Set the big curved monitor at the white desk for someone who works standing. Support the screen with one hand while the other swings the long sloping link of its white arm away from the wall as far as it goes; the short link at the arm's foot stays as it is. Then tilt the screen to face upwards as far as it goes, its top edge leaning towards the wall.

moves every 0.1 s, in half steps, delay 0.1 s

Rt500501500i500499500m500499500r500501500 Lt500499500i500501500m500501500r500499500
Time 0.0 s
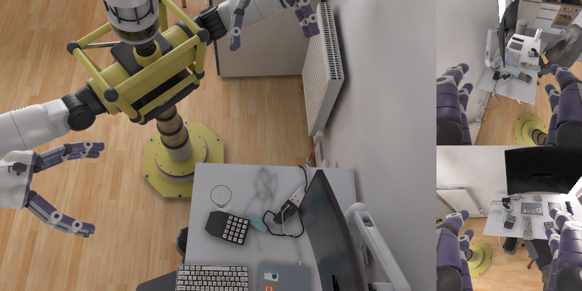C564 R394731332583556504503503400202t529383735i529616735m471616735r471384735e239756366 L526706441514559421402496480202t529617735i529383734m471383734r471617734e583739556

R501514496499502496500t500512500i500488500m500488500r500512500 L506506491t500488500i500512500m500512500r500488500
R504536493497504489500 L515514481503500500500i500512500m500512500r500488500
R508556489494506483500t500510499i500489499m500489499r500511499 L521522470504500499500t500490500i500511500m500511500r500489500
R513562487494506480500t500506499i500490499m500490499r500510499 L522522466504500499500t500494500i500511500m500511500r500489500
R514560491495506479500t500505500i500489500m500489500r500511500 L524522467504498499500t500495500i500511500m500511500r500489500
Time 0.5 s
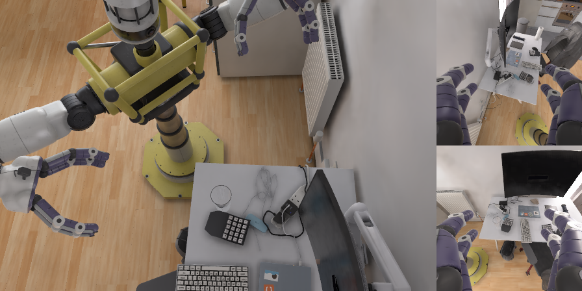C564 R396738330587549499499500400181t529397734i529602735m471602735r471398735e237768363 L529709436514561422402497480181t529604735i529397735m471397735r471603735e584740555

R521560493497506480500t500506500i500488500m500488500r500512500 L528524468504498499500t500494500i500511500m500511500r500489500
R525566491498506482500t500508500i500488500m500488500r500512500 L526528464506498497500t500493500i500511500m500511500r500489500
R531568491500506480500t500508500i500488500m500488500r500512500e535652461 L528528463t500492500i500511500m500511500r500489500
R540572494501506479500t500508500i500488500m500488500r500512500e536648474 L532530458503498497500t500492500i500511500m500511500r500489500
R554582493504508479500t500508500i500488500m500488500r500512500e539640485 L536536451506498497500t500492500i500511500m500511500r500489500
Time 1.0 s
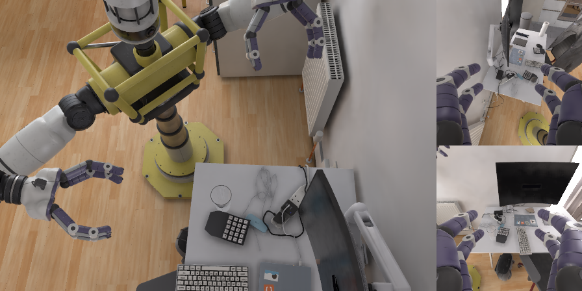C564 R403754327595532492493498400151t529408734i529584734m471584734r471416734e242808350 L536716427515564425402499479152t529592735i529415735m471415735r471585735e585743550

R572586497507508479500t500509500i500488500m500488500r500512500e532622495 L544544443507498496500t500491500i500512500m500512500r500488500
R582582499510508479500t500510500i500488500m500488500r500512500 L546544438507498496500t500491500i500512500m500512500r500488500
R586572506511508483500t500510500i500488500m500488500r500512500 L544542443507498496500t500491500i500512500m500512500r500488500
R591564510513508487500t500510500i500488500m500488500r500512500 L543542444506498497500t500491500i500512500m500512500r500488500e504510476
R578550509511508491500t500510500i500488500m500488500r500512500 L537538453506498497500t500490500i500512500m500512500r500488500
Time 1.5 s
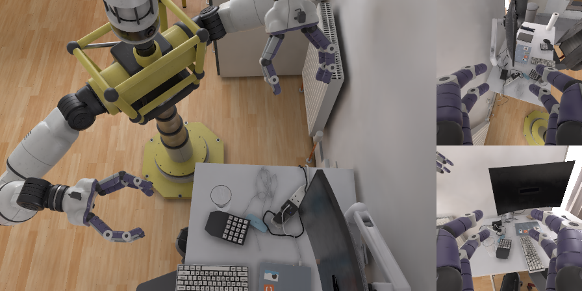C564 R423773327598516487486508401117t529423734i529566734m471566734r471434734e248833349 L547727413518569430402504479121t529579735i529432735m471432735r471568735e587747542

R555534509508504494500t500510500i500489500m500489500r500511500 L528526468t500490500i500512500m500512500r500488500
R533518509506502497500t500512500i500495500m500495500r500505500 L515514481500498497500t500490500i500505500m500505500r500495500
R526514505504502499500t500512500i500496500m500496500r500504500 L510508484t500489500i500505500m500505500r500495500
R525514502504502499500t500512500e503468491 L512510484t500488500i500503500m500503500r500497500
R527516501504502499500t500502500i500494500m500494500r500506500e520500483 L512512484501498499500t500495500i500501500m500501500r500499500
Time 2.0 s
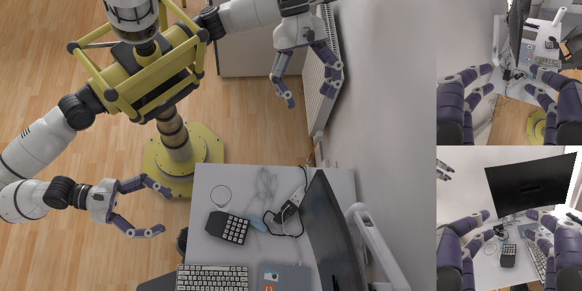C564 R435780329598512484482515403088t529441734i529554734m471554734r471446734e246820348 L553733405520571432403506478092t529562735i529444735m471444735r471556735e587748538

R528516500504502499500t500509499i500482497m500482497r500518497e536532474 L512514484t500494499i500512498m500512498r500488498
R531514502506502500500t500503499i500496499m500496499r500504499e557564464 L512514479501500499500t500495500i500502500m500502500r500499500
R543516508507504501500t500503500i500505500m500505500r500495500e581582453 L518518476501500499500t500491498i500510498m500510498r500490498
R551518508507504501500 L522522471504500499500t500498500i500495501m500495501r500504501
R555518509508504500500i500506501m500506501r500494501 L524522470
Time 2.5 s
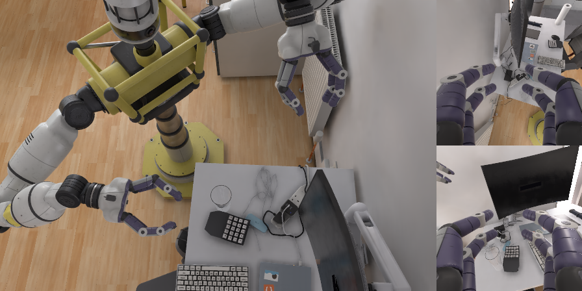C564 R444784330598513483480520404076t529448734i529549734m471549734r471451734e257830340 L557737400520573434403507478072t529551734i529453734m471453734r471547734e587749535

R558518512508506500500 L525522468503498497500i500494501m500494501r500506501
R572522517511506503500 L531528463503498497500
R585526516513508504500 L536536451506498497500
R596526518514510505500 L542542446506498497500
R601522525514510505500 L542540446506498497500
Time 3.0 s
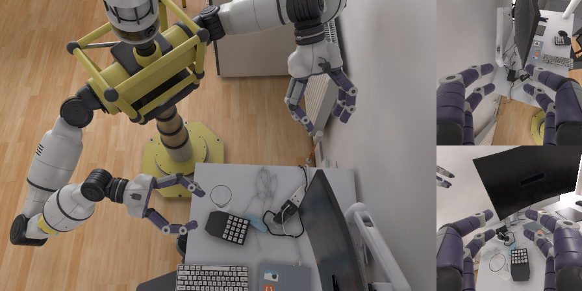C564 R463790334596517479475529408080t529447734i529553734m471553734r471448734e287846328 L566745390522576439403510477080t529553734i529447735m471447735r471553735e587751528

R605520529514512508500 L542540446504498496500
R608522529513514510500 L544544440504498496500
R611522529513514513500 L546546438504500496500
R608520532512516514500 L546542441504498496500
R609520534510518515500 L543542441504498496500
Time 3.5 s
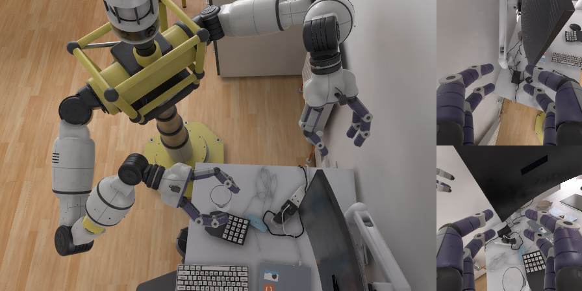C564 R490796341592527471462537415080t529447734i529553734m471553734r471448734e332851321 L577756375523580445403513478080t529553734i529447735m471447735r471553735e586754517

R609520534507518515500 L546544441503498494500
R611520535506520517500 L544544440504498493500e488506461
R608520535503522520500 L546544441506498494500
R607522539500524520500 L543542441504498496500
R607522539497526520500 L543542441503498494500
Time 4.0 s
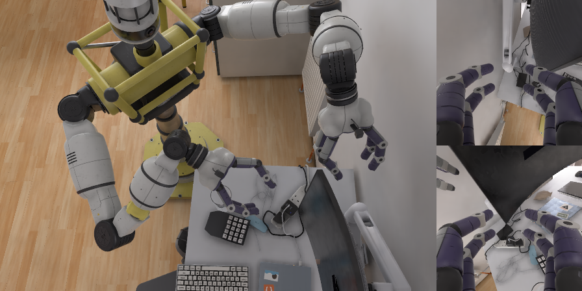C564 R518802349580542457442535426080t529447734i529553734m471553734r471448734e376841325 L588767360525584452404516478080t529553734i529447735m471447735r471553735e582755504

R600524538496526518500e634418549 L543540444503498494500
R587522534493526518500e608390538 L537534450503498494500
R563518524492520514500e574392527 L529526461500498494500
R543514519495514511500e546416519 L521520470498498493500
R520510508e516456507 L512508484
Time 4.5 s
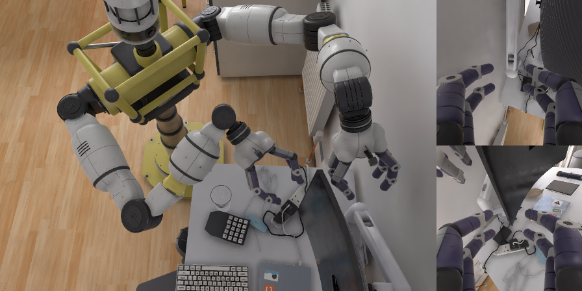C564 R540807357561550438423520440080t529447734i529553734m471553734r471448734e408818336 L598777348527586456404519479080t529553734i529447735m471447735r471553735e576758491

R506504500501500501500 L501500493
hold
hold
hold
hold
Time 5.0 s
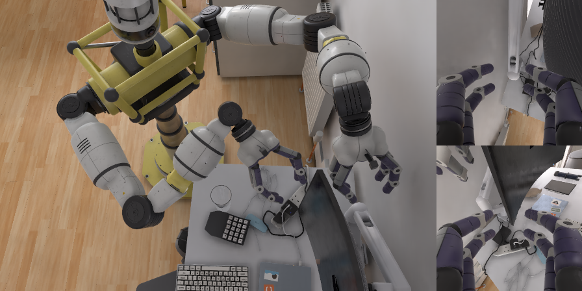C564 R541808358560551438422519441080t529447734i529553734m471553734r471448734e411812337 L599778347529585456405521478080t529553734i529447735m471447735r471553735e576758490

hold
L500498500
hold
hold
hold
hold
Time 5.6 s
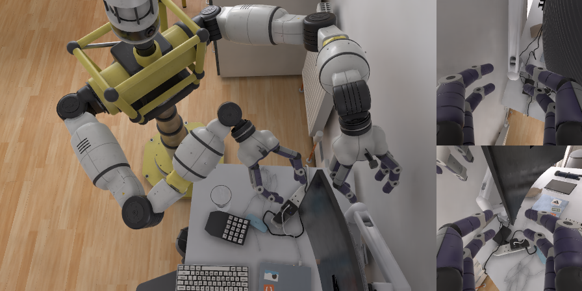C564 R541808358560551438422520441080t529447734i529553734m471553734r471448734e411812337 L599777347529585455405521478080t529553734i529447735m471447735r471553735e576758490

R510506493t500510500i500490500m500490500r500510500e493484493 L504510484501500501500t500498500i500503500m500503500r500497500
R522514485t500503500i500495500m500495500r500505500e487466487 L507518467t500491499i500513498m500513498r500487498
R531522474t500511498i500483497m500483497r500517497e489456489 L509532450503500500500t500496499i500506499m500506499r500494499
R532526470t500504500i500495500m500495500r500505500e483458486 L512540445t500489498i500516497m500516497r500484497
R533528466e477450483 L513548440501498499500t500503501i500495501m500495501r500505501
R535532458t500502500i500497500m500497500r500503500e479464485 L516556438501498499500
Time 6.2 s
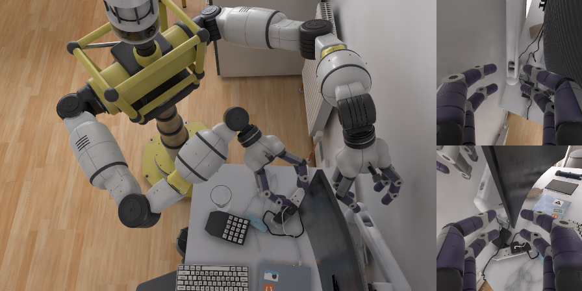C564 R547812353559550437421519442056t529458733i529539733m471539733r471461733e409804336 L601783338527586457404520479063t529546733i529457733m471457733r471543733e571759481

R530532460t500511498i500482496m500482496r500518496e487494490 L517560442i500490502m500490502r500510502
R525532463t500503499i500496499m500496499r500505499 L516560449501500496500
R519522469t500497502i500506502m500506502r500494502 L516550460t500501500
R515518473t500494502i500512503m500512503 L511538469
R512516476 L511534477500498497500
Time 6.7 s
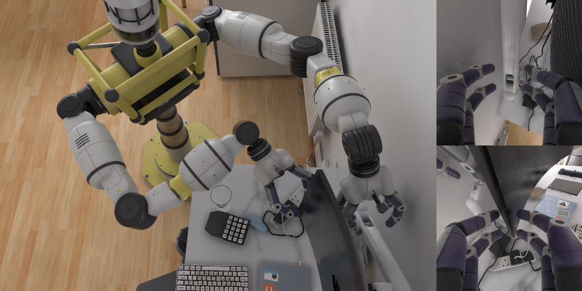C564 R554820343559551437421519442047t529462733i529534733m471534733r471466733e408801334 L605798324527587460404520480073t529549735i529451735m471451735r471549735e561765467

R512518476t500499500 L511536480
R510516476 L510532481
R510514481r500499500 L510526487
R507508487 L505520489
R504506490 L503514491
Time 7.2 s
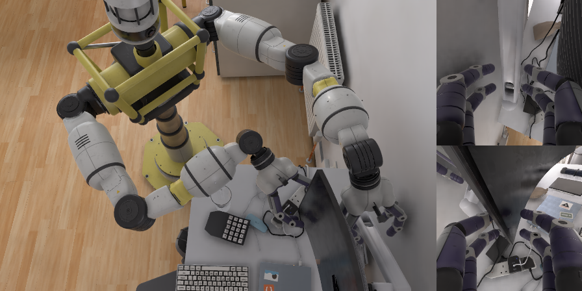C564 R558824338559551438422519441058t529458735i529541734m471541734r471459735e406804334 L607806319528588460404521479073t529550735i529451735m471451735r471549735e557769462

L501508496
R501502499
hold
R500500500
hold
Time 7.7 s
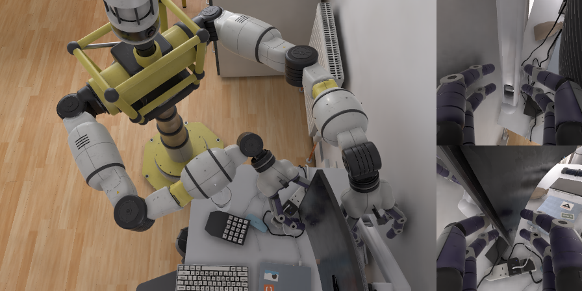C564 R558825336560551438422520441058t529458735i529541734m471541734r471458735e406804333 L608808318528587460405521479073t529550735i529451735m471451735r471549735e557770461

hold
L500502500
hold
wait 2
Rt500505500i500495500m500495500r500505500 Lt500495500i500505500m500505500r500495500
hold
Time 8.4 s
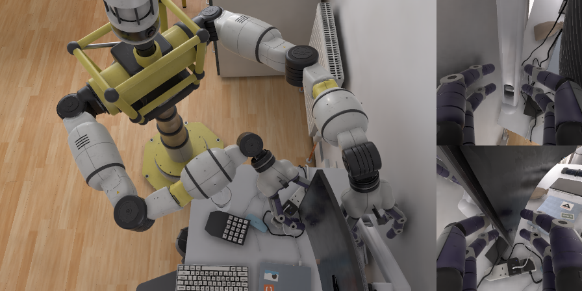C564 R558825336560551438422520441058t529458735i529541734m471541734r471458735e406804333 L608808318528587460405521479073t529550735i529451735m471451735r471549735e558770461

Rt500505500i500495500m500495500r500505500 Lt500495500i500505500m500505500r500495500
Rt500505500i500495500m500495500r500505500 Lt500495500i500505500m500505500r500495500
Rt500505500i500495500m500495500r500505500 Lt500495500i500505500m500505500r500495500
Rt500505500i500495500m500495500r500505500 Lt500495500i500505500m500505500r500495500
Rt500505500i500495500m500495500r500505500 Lt500499500i500505500m500505500r500495500
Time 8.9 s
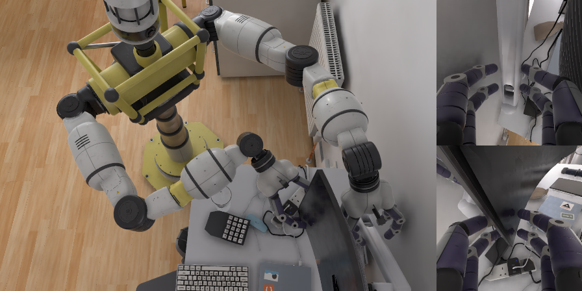C564 R558825336560551438422520441040t529467735i529533734m471533734r471467735e406804333 L608808318528587460405521479057t529541735i529459735m471459735r471541735e558770461

Rt500505500i500495500m500495500r500505500 Lt500501500i500505500m500505500r500495500
Rt500505500i500495500m500495500r500505500 Lt500501500i500505500m500505500r500499500
Rt500505500i500495500m500495500r500505500 Li500505500m500501500
Rt500505500i500501500m500495500r500505500 Li500501500m500499500
Rt500499500i500501500m500501500r500505500 Lt500490497i500513496m500514496r500484496
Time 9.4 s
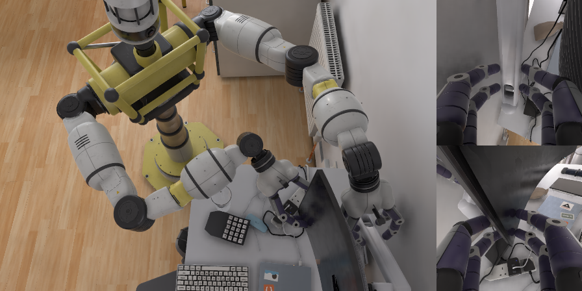C564 R558825336560551438422520441029t529474735i529528735m471527735r471474735e406804333 L608808318528587460405521479051t529542735i529465735m471463735r471540735e558770461

Rm500501500r500505500 Lt500480494i500526491m500528491r500470491
Rr500505500 Lt500473491i500537485m500538485r500460485
Rr500505500
Rt500501500r500505500
Rr500505500
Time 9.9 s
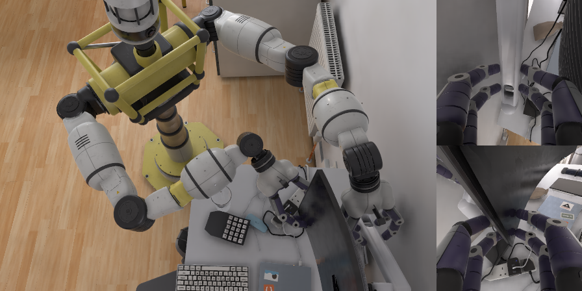C564 R558825336560551438422519441031t529473735i529529735m471528735r471481735e406804333 L608808318527587460404520479046t529538734i529467734m471466734r471537734e558770461

Rt500505498i500492497m500493497r500507497
Rt500514494i500478492m500478492r500520491
Rt500523490i500466485m500466485r500532483
Rt500525489i500464484m500464484r500536481
Rt500524490 L497498500501502499500
Ri500465485 L492498500501504499500
R499498504 L486498500500506497500
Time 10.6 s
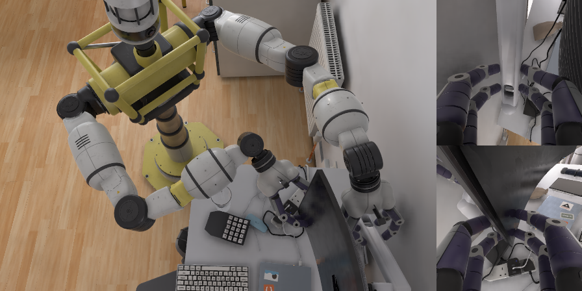C564 R558825336559551437421519441025t529476733i529526733m471525733r471484734e406804334 L608808318527587460404520480046t530538734i529467734m471466734r471537734e557770461

R499498507501500499500 L483498500500508497500
R500498514501504499500 L479498502501512499500
R500498523501508499500 L475498500501516499500
R501498534501512499500e534486525 L472498503501520499500
R501498540501514499500e540476530 L470498502501522499500
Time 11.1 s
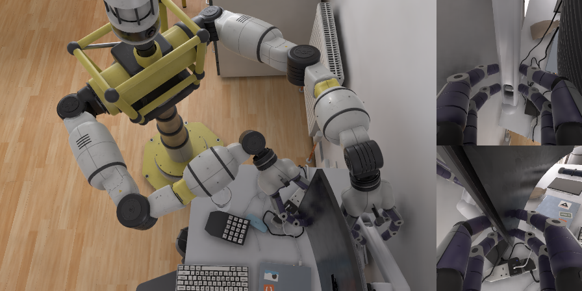C564 R558825337557551435419519444025t529476733i529526734m471525734r471484734e409803335 L607808318525587458403520485045t530535733i529464734m471465734r471536734e560771463

R502500541501516499500e546470536 L469498503501524499500
R503498540501518499500e547470540 L470498505501524499500
R505498538501516499500e544470540 L470498505501522499500e513502510
R505498535501516499500e542468540 L473498505501520499500e516500518
R505500532501514499500e537472539 L473498505501520499500e513508515
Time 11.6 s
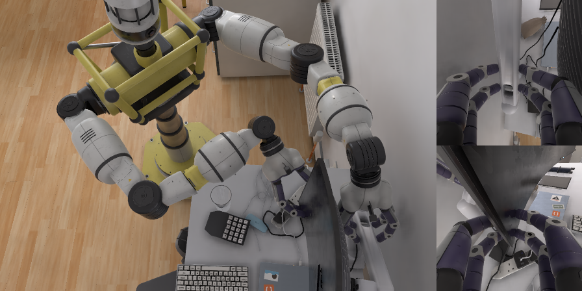C564 R559825345546551427412519457025t529476733i529527734m471525734r471484734e420796345 L603808318518587455402521501045t530534733i529463734m471464734r471535734e563772466

R506498531501512499500e536474538 L475498506501520499500
R505498530501510499500e529474533 L475498506501518499500
R505498527501510499500e527476532 L476498507501516499500
R505498521501508499500e520478525 L476498507501514499500
R503498517501504499500e513476518 L479498507501512499500
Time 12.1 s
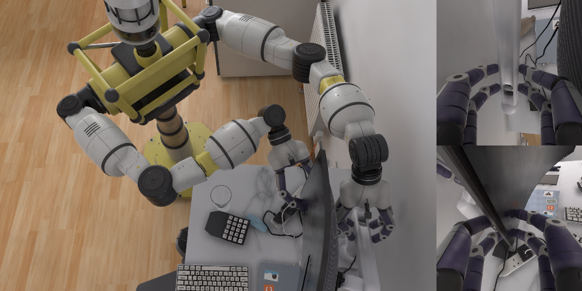C564 R560825351536551422407519469025t530476733i529526734m471525733r471484734e429789355 L600808319512587452403521513045t530534733i529463734m471464734r471535734e565773468

R502498513e503476508 L479498507
R502498510501498499500e497476503 L479498507501506499500
R500498508501498499500
hold
hold
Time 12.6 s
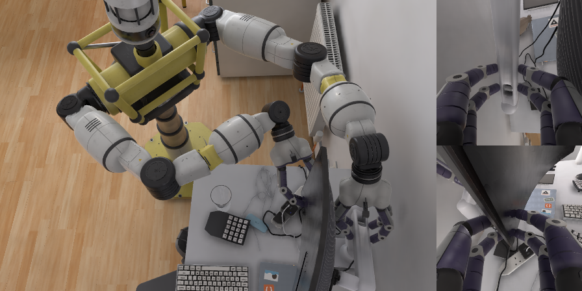C564 R560825353533551420406519473025t529476733i529526734m471525734r471484734e431783358 L599808319510587452404521517045t530532732i529461735m471463734r471534734e566774469

R499498507e494494494 L487498504501500499500t500491497i500522494m500521494r500482494
R499498504e491482494 L494498500501496499500t500501500i500501500m500501500r500500501
L499498499501496499500t500502500i500498500m500498500r500502500
L504500499500494500500t500504500i500496500m500497500r500504500
L508500497t500510500i500492499m500493499r500511499
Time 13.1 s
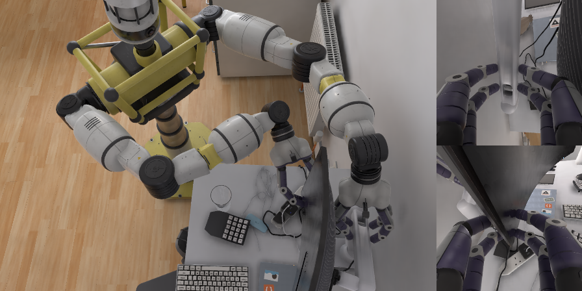C564 R560825353533551421406519472025t529476733i529526734m471525733r471484734e431781359 L599808319511587453404521516049t530534733i529460735m471460735r471535734e565773468

R500498506 L507496498500496500500t500512501m500492499r500512500
L503482511t500511502i500496500m500495500r500511501
L499464527500498500500t500504501r500504500
L499446547r500499500
L501438559500498503500t500498500i500501500r500498500
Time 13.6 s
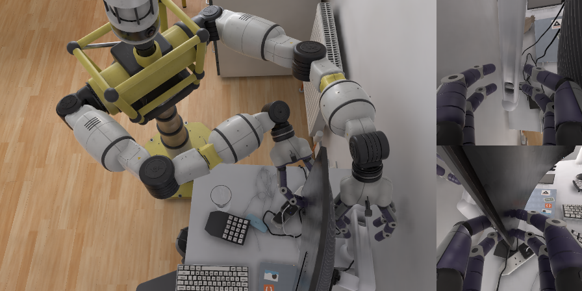C564 R560825353533551421406519473025t529476733i529526734m471525734r471484734e431781359 L600805321513587453403521513070t530549734i529452735m471453734r471549735e566771469

L501432574
L501430585500498506500
L496428591
L490430591502500507500
L484434588502500507500
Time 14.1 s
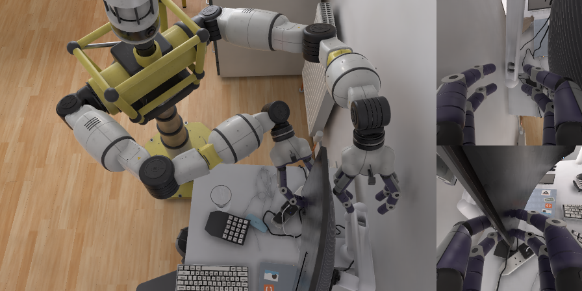C564 R560825353533551421406519472025t529476733i529526734m471525734r471484734e431781358 L600788340514587452403521509068t530547734i529453735m471453735r471547734e577766487

L479434588502498507500
L469432590
L462432585503498506500
L455432579503498506500
L446434573503496506500
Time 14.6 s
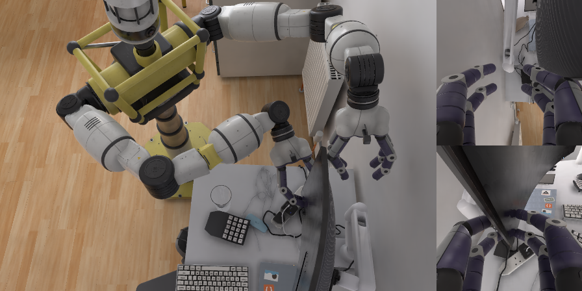C564 R560825353533551421406519472025t529476733i529526734m471525733r471484734e431781358 L594771363513586451402518507068t530547734i529453735m471453735r471547734e584760505

L436432563502496507500
L429434553
L423432539503498506500
L415432521503496506500
L412432493502494507500
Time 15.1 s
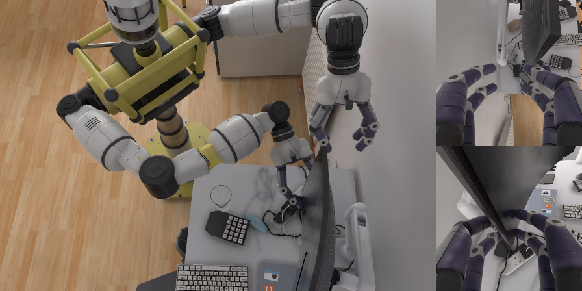C564 R560825353533551421406519473025t529476733i529526734m471525734r471484734e431781359 L578753378512586450401516503068t530547734i529453735m471453735r471547734e584753513

L420438464
L438450432501496504500
L458466412500496503500
L479486413
L493496424499498499500
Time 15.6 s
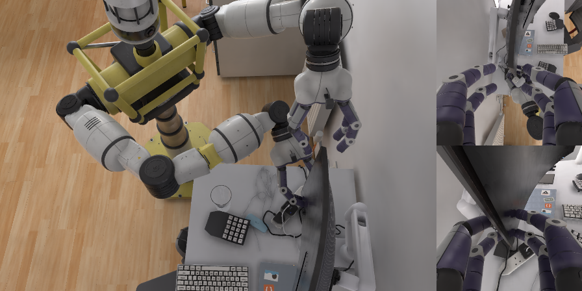C564 R560825353533551421406519473025t529476733i529526734m471525734r471484734e431781359 L560739367511587451401511498068t530547734i529453735m471453735r471547734e571741498

L502502443
L505504457
L504506470
L501506479
hold
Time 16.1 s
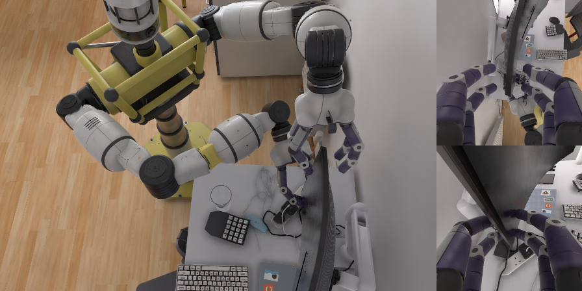C564 R560825353533551421406519473025t529476733i529526734m471525734r471484734e431781359 L560740353511587452401511498068t530547734i529453735m471453735r471547734e562738486

hold
Ri500464484r500534482 L501500501
hold
Lt500495500i500506500m500505500r500495500
hold
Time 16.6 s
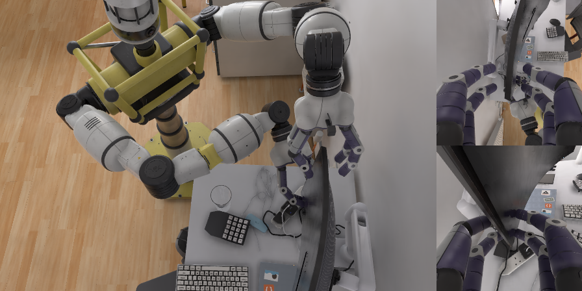C564 R560825353533551421406519473025t529476733i529526734m471525733r471484734e431781359 L560740351512586451401512497068t530547734i529453735m471453735r471547734e562739486

Li500506500m500505500r500495500
Lt500496500i500506500m500505500r500495500
Lt500496500i500506500m500505500r500495500
Lt500496500i500506500m500505500r500495500
Lt500496500i500506500m500505500r500495500
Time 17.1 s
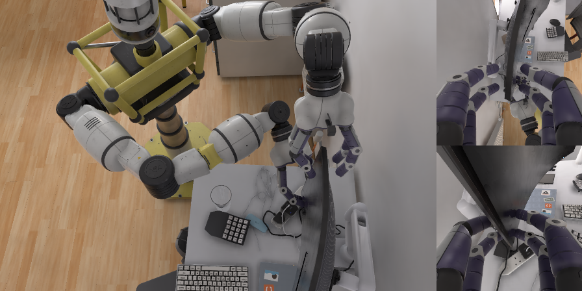C564 R560825353533551421406519473025t529476733i529526734m471525733r471484734e431781359 L560740351512586451401512497051t530539734i529462735m471461735r471539734e563739486

Lt500496500i500506500m500505500r500495500
Lt500496500i500506500m500505500r500495500
Lt500496500i500506500m500505500r500496500
Lt500496500i500506500m500505500r500496500
Lt500496500i500506500m500505500r500496500
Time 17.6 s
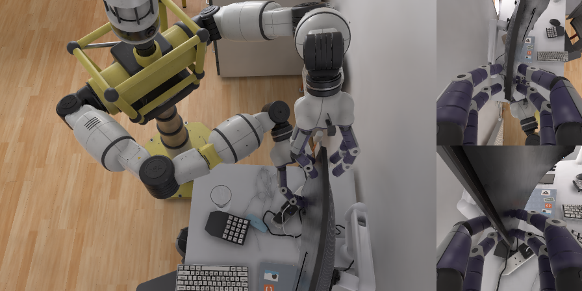C564 R560825353533551421406519473025t529476733i529526734m471525733r471484734e431781359 L560740351512586451401512497036t530533734i529471735m471468734r471532734e563739486

Lt500496500i500506500m500505500r500496500
Lt500496500i500506500m500505500r500496500
Lt500496500i500506500m500505500r500496500
Lt500496500i500506500m500505500r500496500
Lt500496500i500506499m500505500r500496500
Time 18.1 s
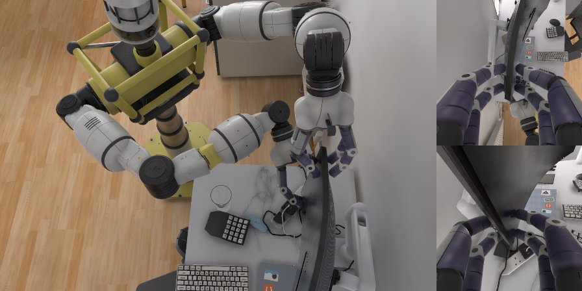C564 R560825353533551421406519473025t529476733i529526734m471525733r471484734e431781359 L560740351512586451401512497021t530527734i529480735m471475734r471526734e563739486

Lt500496500i500501499m500505500r500496500
Lt500501500m500505500r500496500
Lm500505500r500501500
Lt500495498i500509497m500507497r500494498
Lt500484495i500523491m500520491r500479492
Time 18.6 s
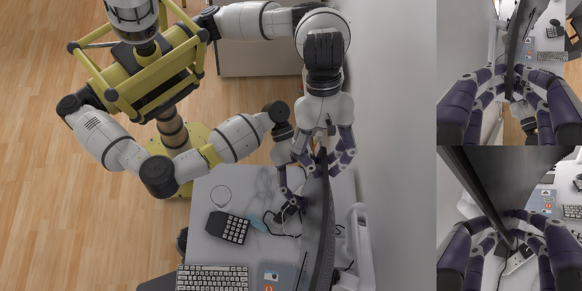C564 R560825353533551421406519473025t529476733i529526734m471525734r471484734e431781359 L560740351512586451401512497018t530525734i529481735m471481735r471523735e563739486

Lt500475490i500534483m500532483r500466484
Lt500475489i500537482m500535482r500464483
R497498506 L500498500i500537481
R493494507e490484493 L504494499
R489488509e487474493 L508492497
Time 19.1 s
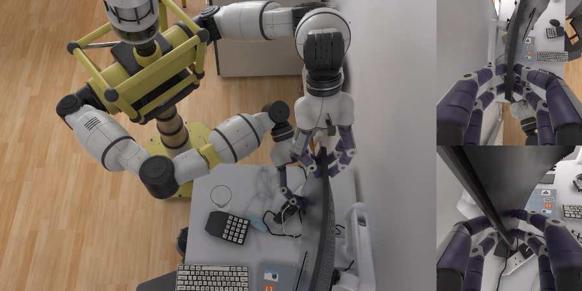C564 R560825353533551421406519472025t529476733i529526734m471525733r471484734e431781359 L560741351511586451401512498012t530522734i529484734m471483734r471521734e563739486

R483482512e484464493 L514488497500498500500i500536482
R478474515e484464493 L518484495
R476470516501498501500e484466493 L524480493
R475466517501498501500 L525478491500498500500
R475464517503498503500 L528476491
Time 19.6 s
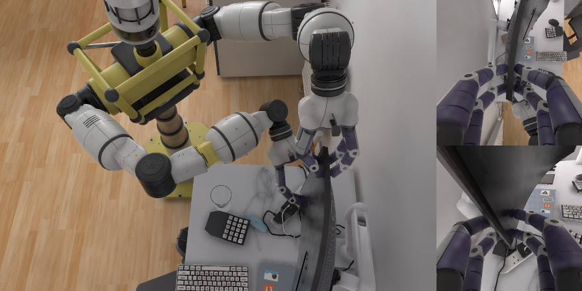C564 R558824353534552421406518472024t529473735i529522733m471520733r471480736e429775358 L562739351509587451400510498012t530524734i529486734m471485733r471523734e561739485

R475462517503500506500 L530476490499496499500
R475458517503500506500 L531476488499496499500
R475458517503500506500 L532476490
R475456517501500504500 L534478488497496497500
R475456517500500506500 L534478488
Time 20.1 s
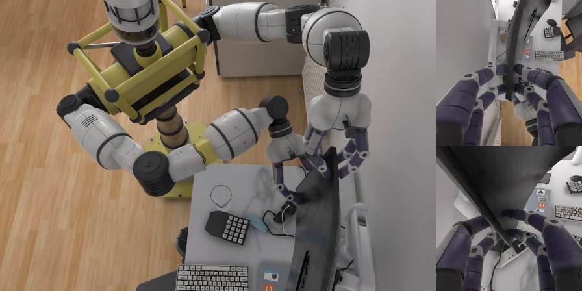C564 R555820355529557423405511472023t529472736i529520732m471520733r471480736e428772358 L566736349505588454400505499012t530523734i529485734m471486733r471524734e556736481

R476456516501500504500 L534480488496496496500
R479456516501500504500e489458506 L534480488
R479456516500500503500e487452507 L534480488494498494500
R480456514499500501500t501529487i500472487r500539480e487452507 L532482490
R482456513500500500500e486462503 L530484490494496492500
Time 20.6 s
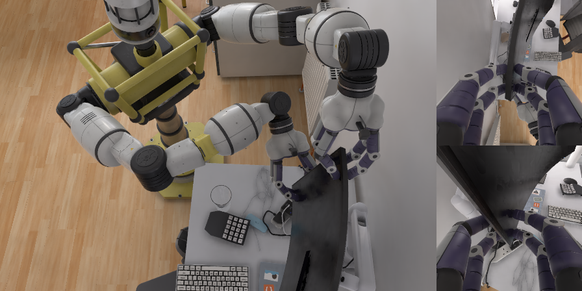C564 R551817356524561425404504472023t529471736i529519732m471519732r471480736e428766361 L571734347501589455400501499012t530523734i529485734m471487733r471526734e549733475

R483458514 L527486490494496492500
R485460513499500496500 L524488493
R485460513 L525488491
hold
L522488491
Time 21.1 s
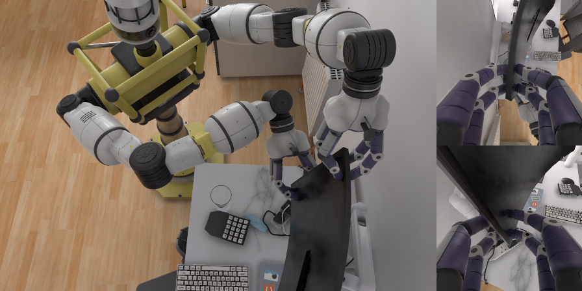C564 R551815356522563426404502473023t529469736i529518732m471517731r471478737e428763362 L572733347501590456400501499012t529525735i529487734m471489733r471527734e544731472

hold
hold
R492470511t500516494i500487494m500486494r500522491 L515492496t500486495i500517492m500515493r500478493
R497480509t500501500i500500501m500500501r500501500 L507494498t500500499i500501500m500500501r500499500
R503490508t500498500i500502500m500502500r500498500 L500498500t500502500i500498500m500498500r500502500
R507500504497498494500t500496500i500504500m500504500r500496500 L493502502t500504499i500496499m500496499r500503500
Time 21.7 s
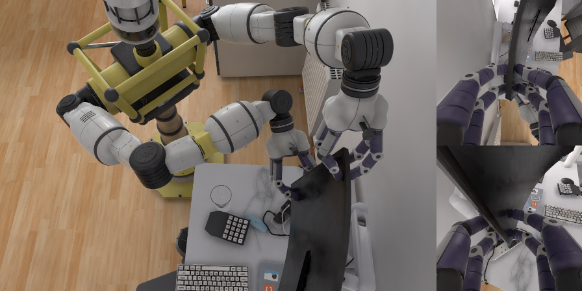C564 R550815356522563426404502473024t529468737i529518732m471518732r471477737e428763362 L572733347503589455400502498014t529526735i529486734m471488733r471528734e546732474

R508508500t500492499i500512500m500511500r500485498 L492504500t500510500i500483500m500483500r500509500
R507510498t501481498i500528501m500527501r500474498 L493500502t500521500i500467499m500467500r500522500
R506496511t501474498i500544501m500544501r500468498 L497486509t500529500i500457499m500456500r500530500
R502482527t501481499i500531502m500534501r500475499 L502470516496502501500t500524500i500468500m500467501r500525500
R499466541i500515501m500516501r500486499 L503454523494500503500t500513500i500484501m500483501r500512500
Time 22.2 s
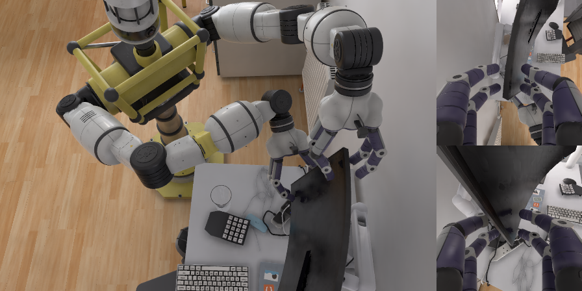C564 R552815357524562425404504472071t529449735i529545733m471545734r471453735e429763363 L571733347506588453400505497067t529548735i529455734m471456734r471549735e551733477

R495460548e505460530 L505446527494500503500i500496501r500503500
R490456554m500498501e501442537 L502440533494500503500
R485452558e495428543 L501438540496500501500
R481448560m500499500e491426544 L501436545494500500500
R475448557e487424545 L499438547493500502500
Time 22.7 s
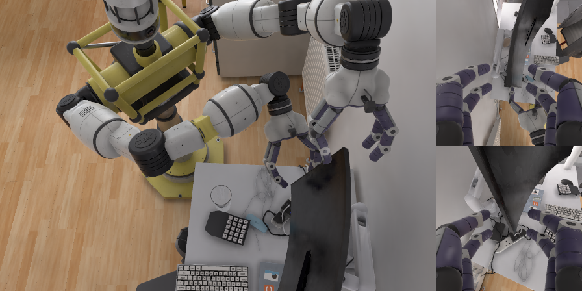C564 R550805370525561425404504472096t530440735i529561734m471561735r471439735e429752370 L572719355504586449400503497096t529561735i529439735m471439735r471561735e550727482

R474454553e482430541 L497444547
R475460548e485446533 L494452541497500503500
R478468534e486456529 L492464531497500503500
R483478523e485458527 L496476524
R492488511e489470520
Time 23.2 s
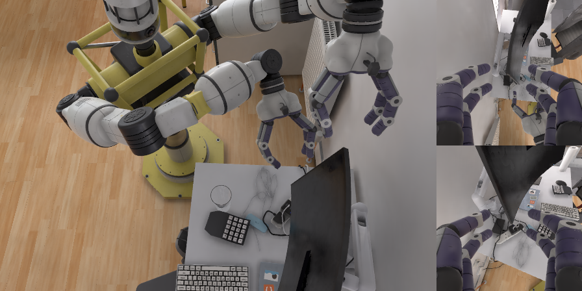C564 R544794383525561425404504472096t530440735i529561734m471560735r471439735e426735380 L570705366503583445400501497096t529561735i529439735m471439735r471561735e551722490

L499494504
L499500499500500500500
R501502499
L500500500
hold
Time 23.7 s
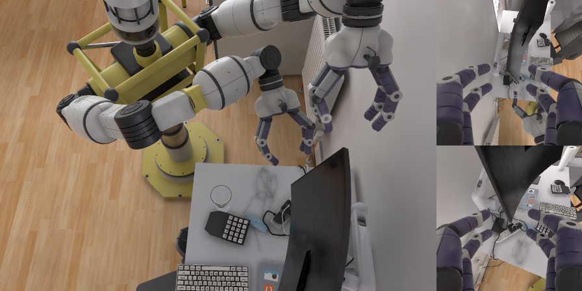C564 R543793384524561425404504472096t530440735i529561734m471560735r471439735e424732383 L570704367502583445400501497096t529561735i529439735m471439735r471561735e551722491

hold
hold
L500498500
hold
hold
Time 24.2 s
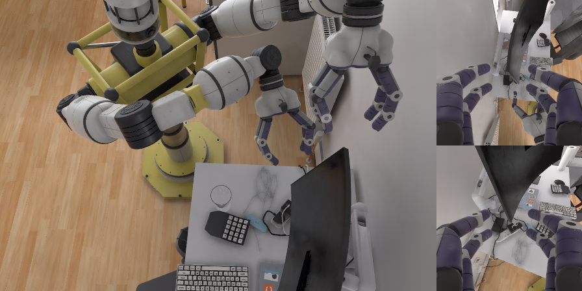C564 R543793384524561425404504472096t530440735i529561734m471560735r471439735e424732383 L570703367502583445400501497096t529561735i529439735m471439735r471561735e551721491

hold
hold
hold
hold
hold
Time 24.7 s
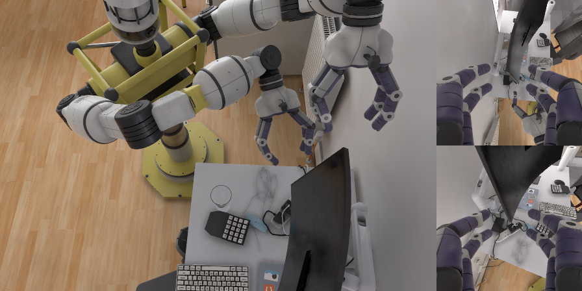C564 R543793384524561425404504472096t530440735i529561734m471560735r471439735e424732383 L570703367502583445400501497096t529561735i529439735m471439735r471561735e551721490

hold
hold
hold
hold
hold
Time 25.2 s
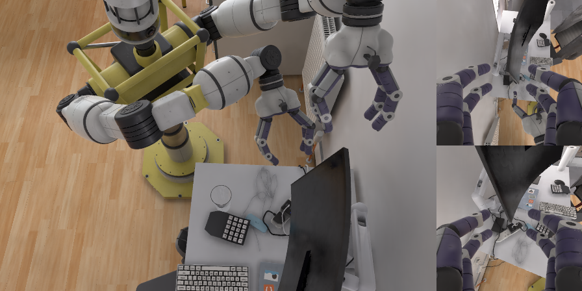C564 R543793384524561425404504472096t530440735i529561734m471560735r471439735e424732383 L570703367502583445400501497096t529561735i529439735m471439735r471561735e551721490

done
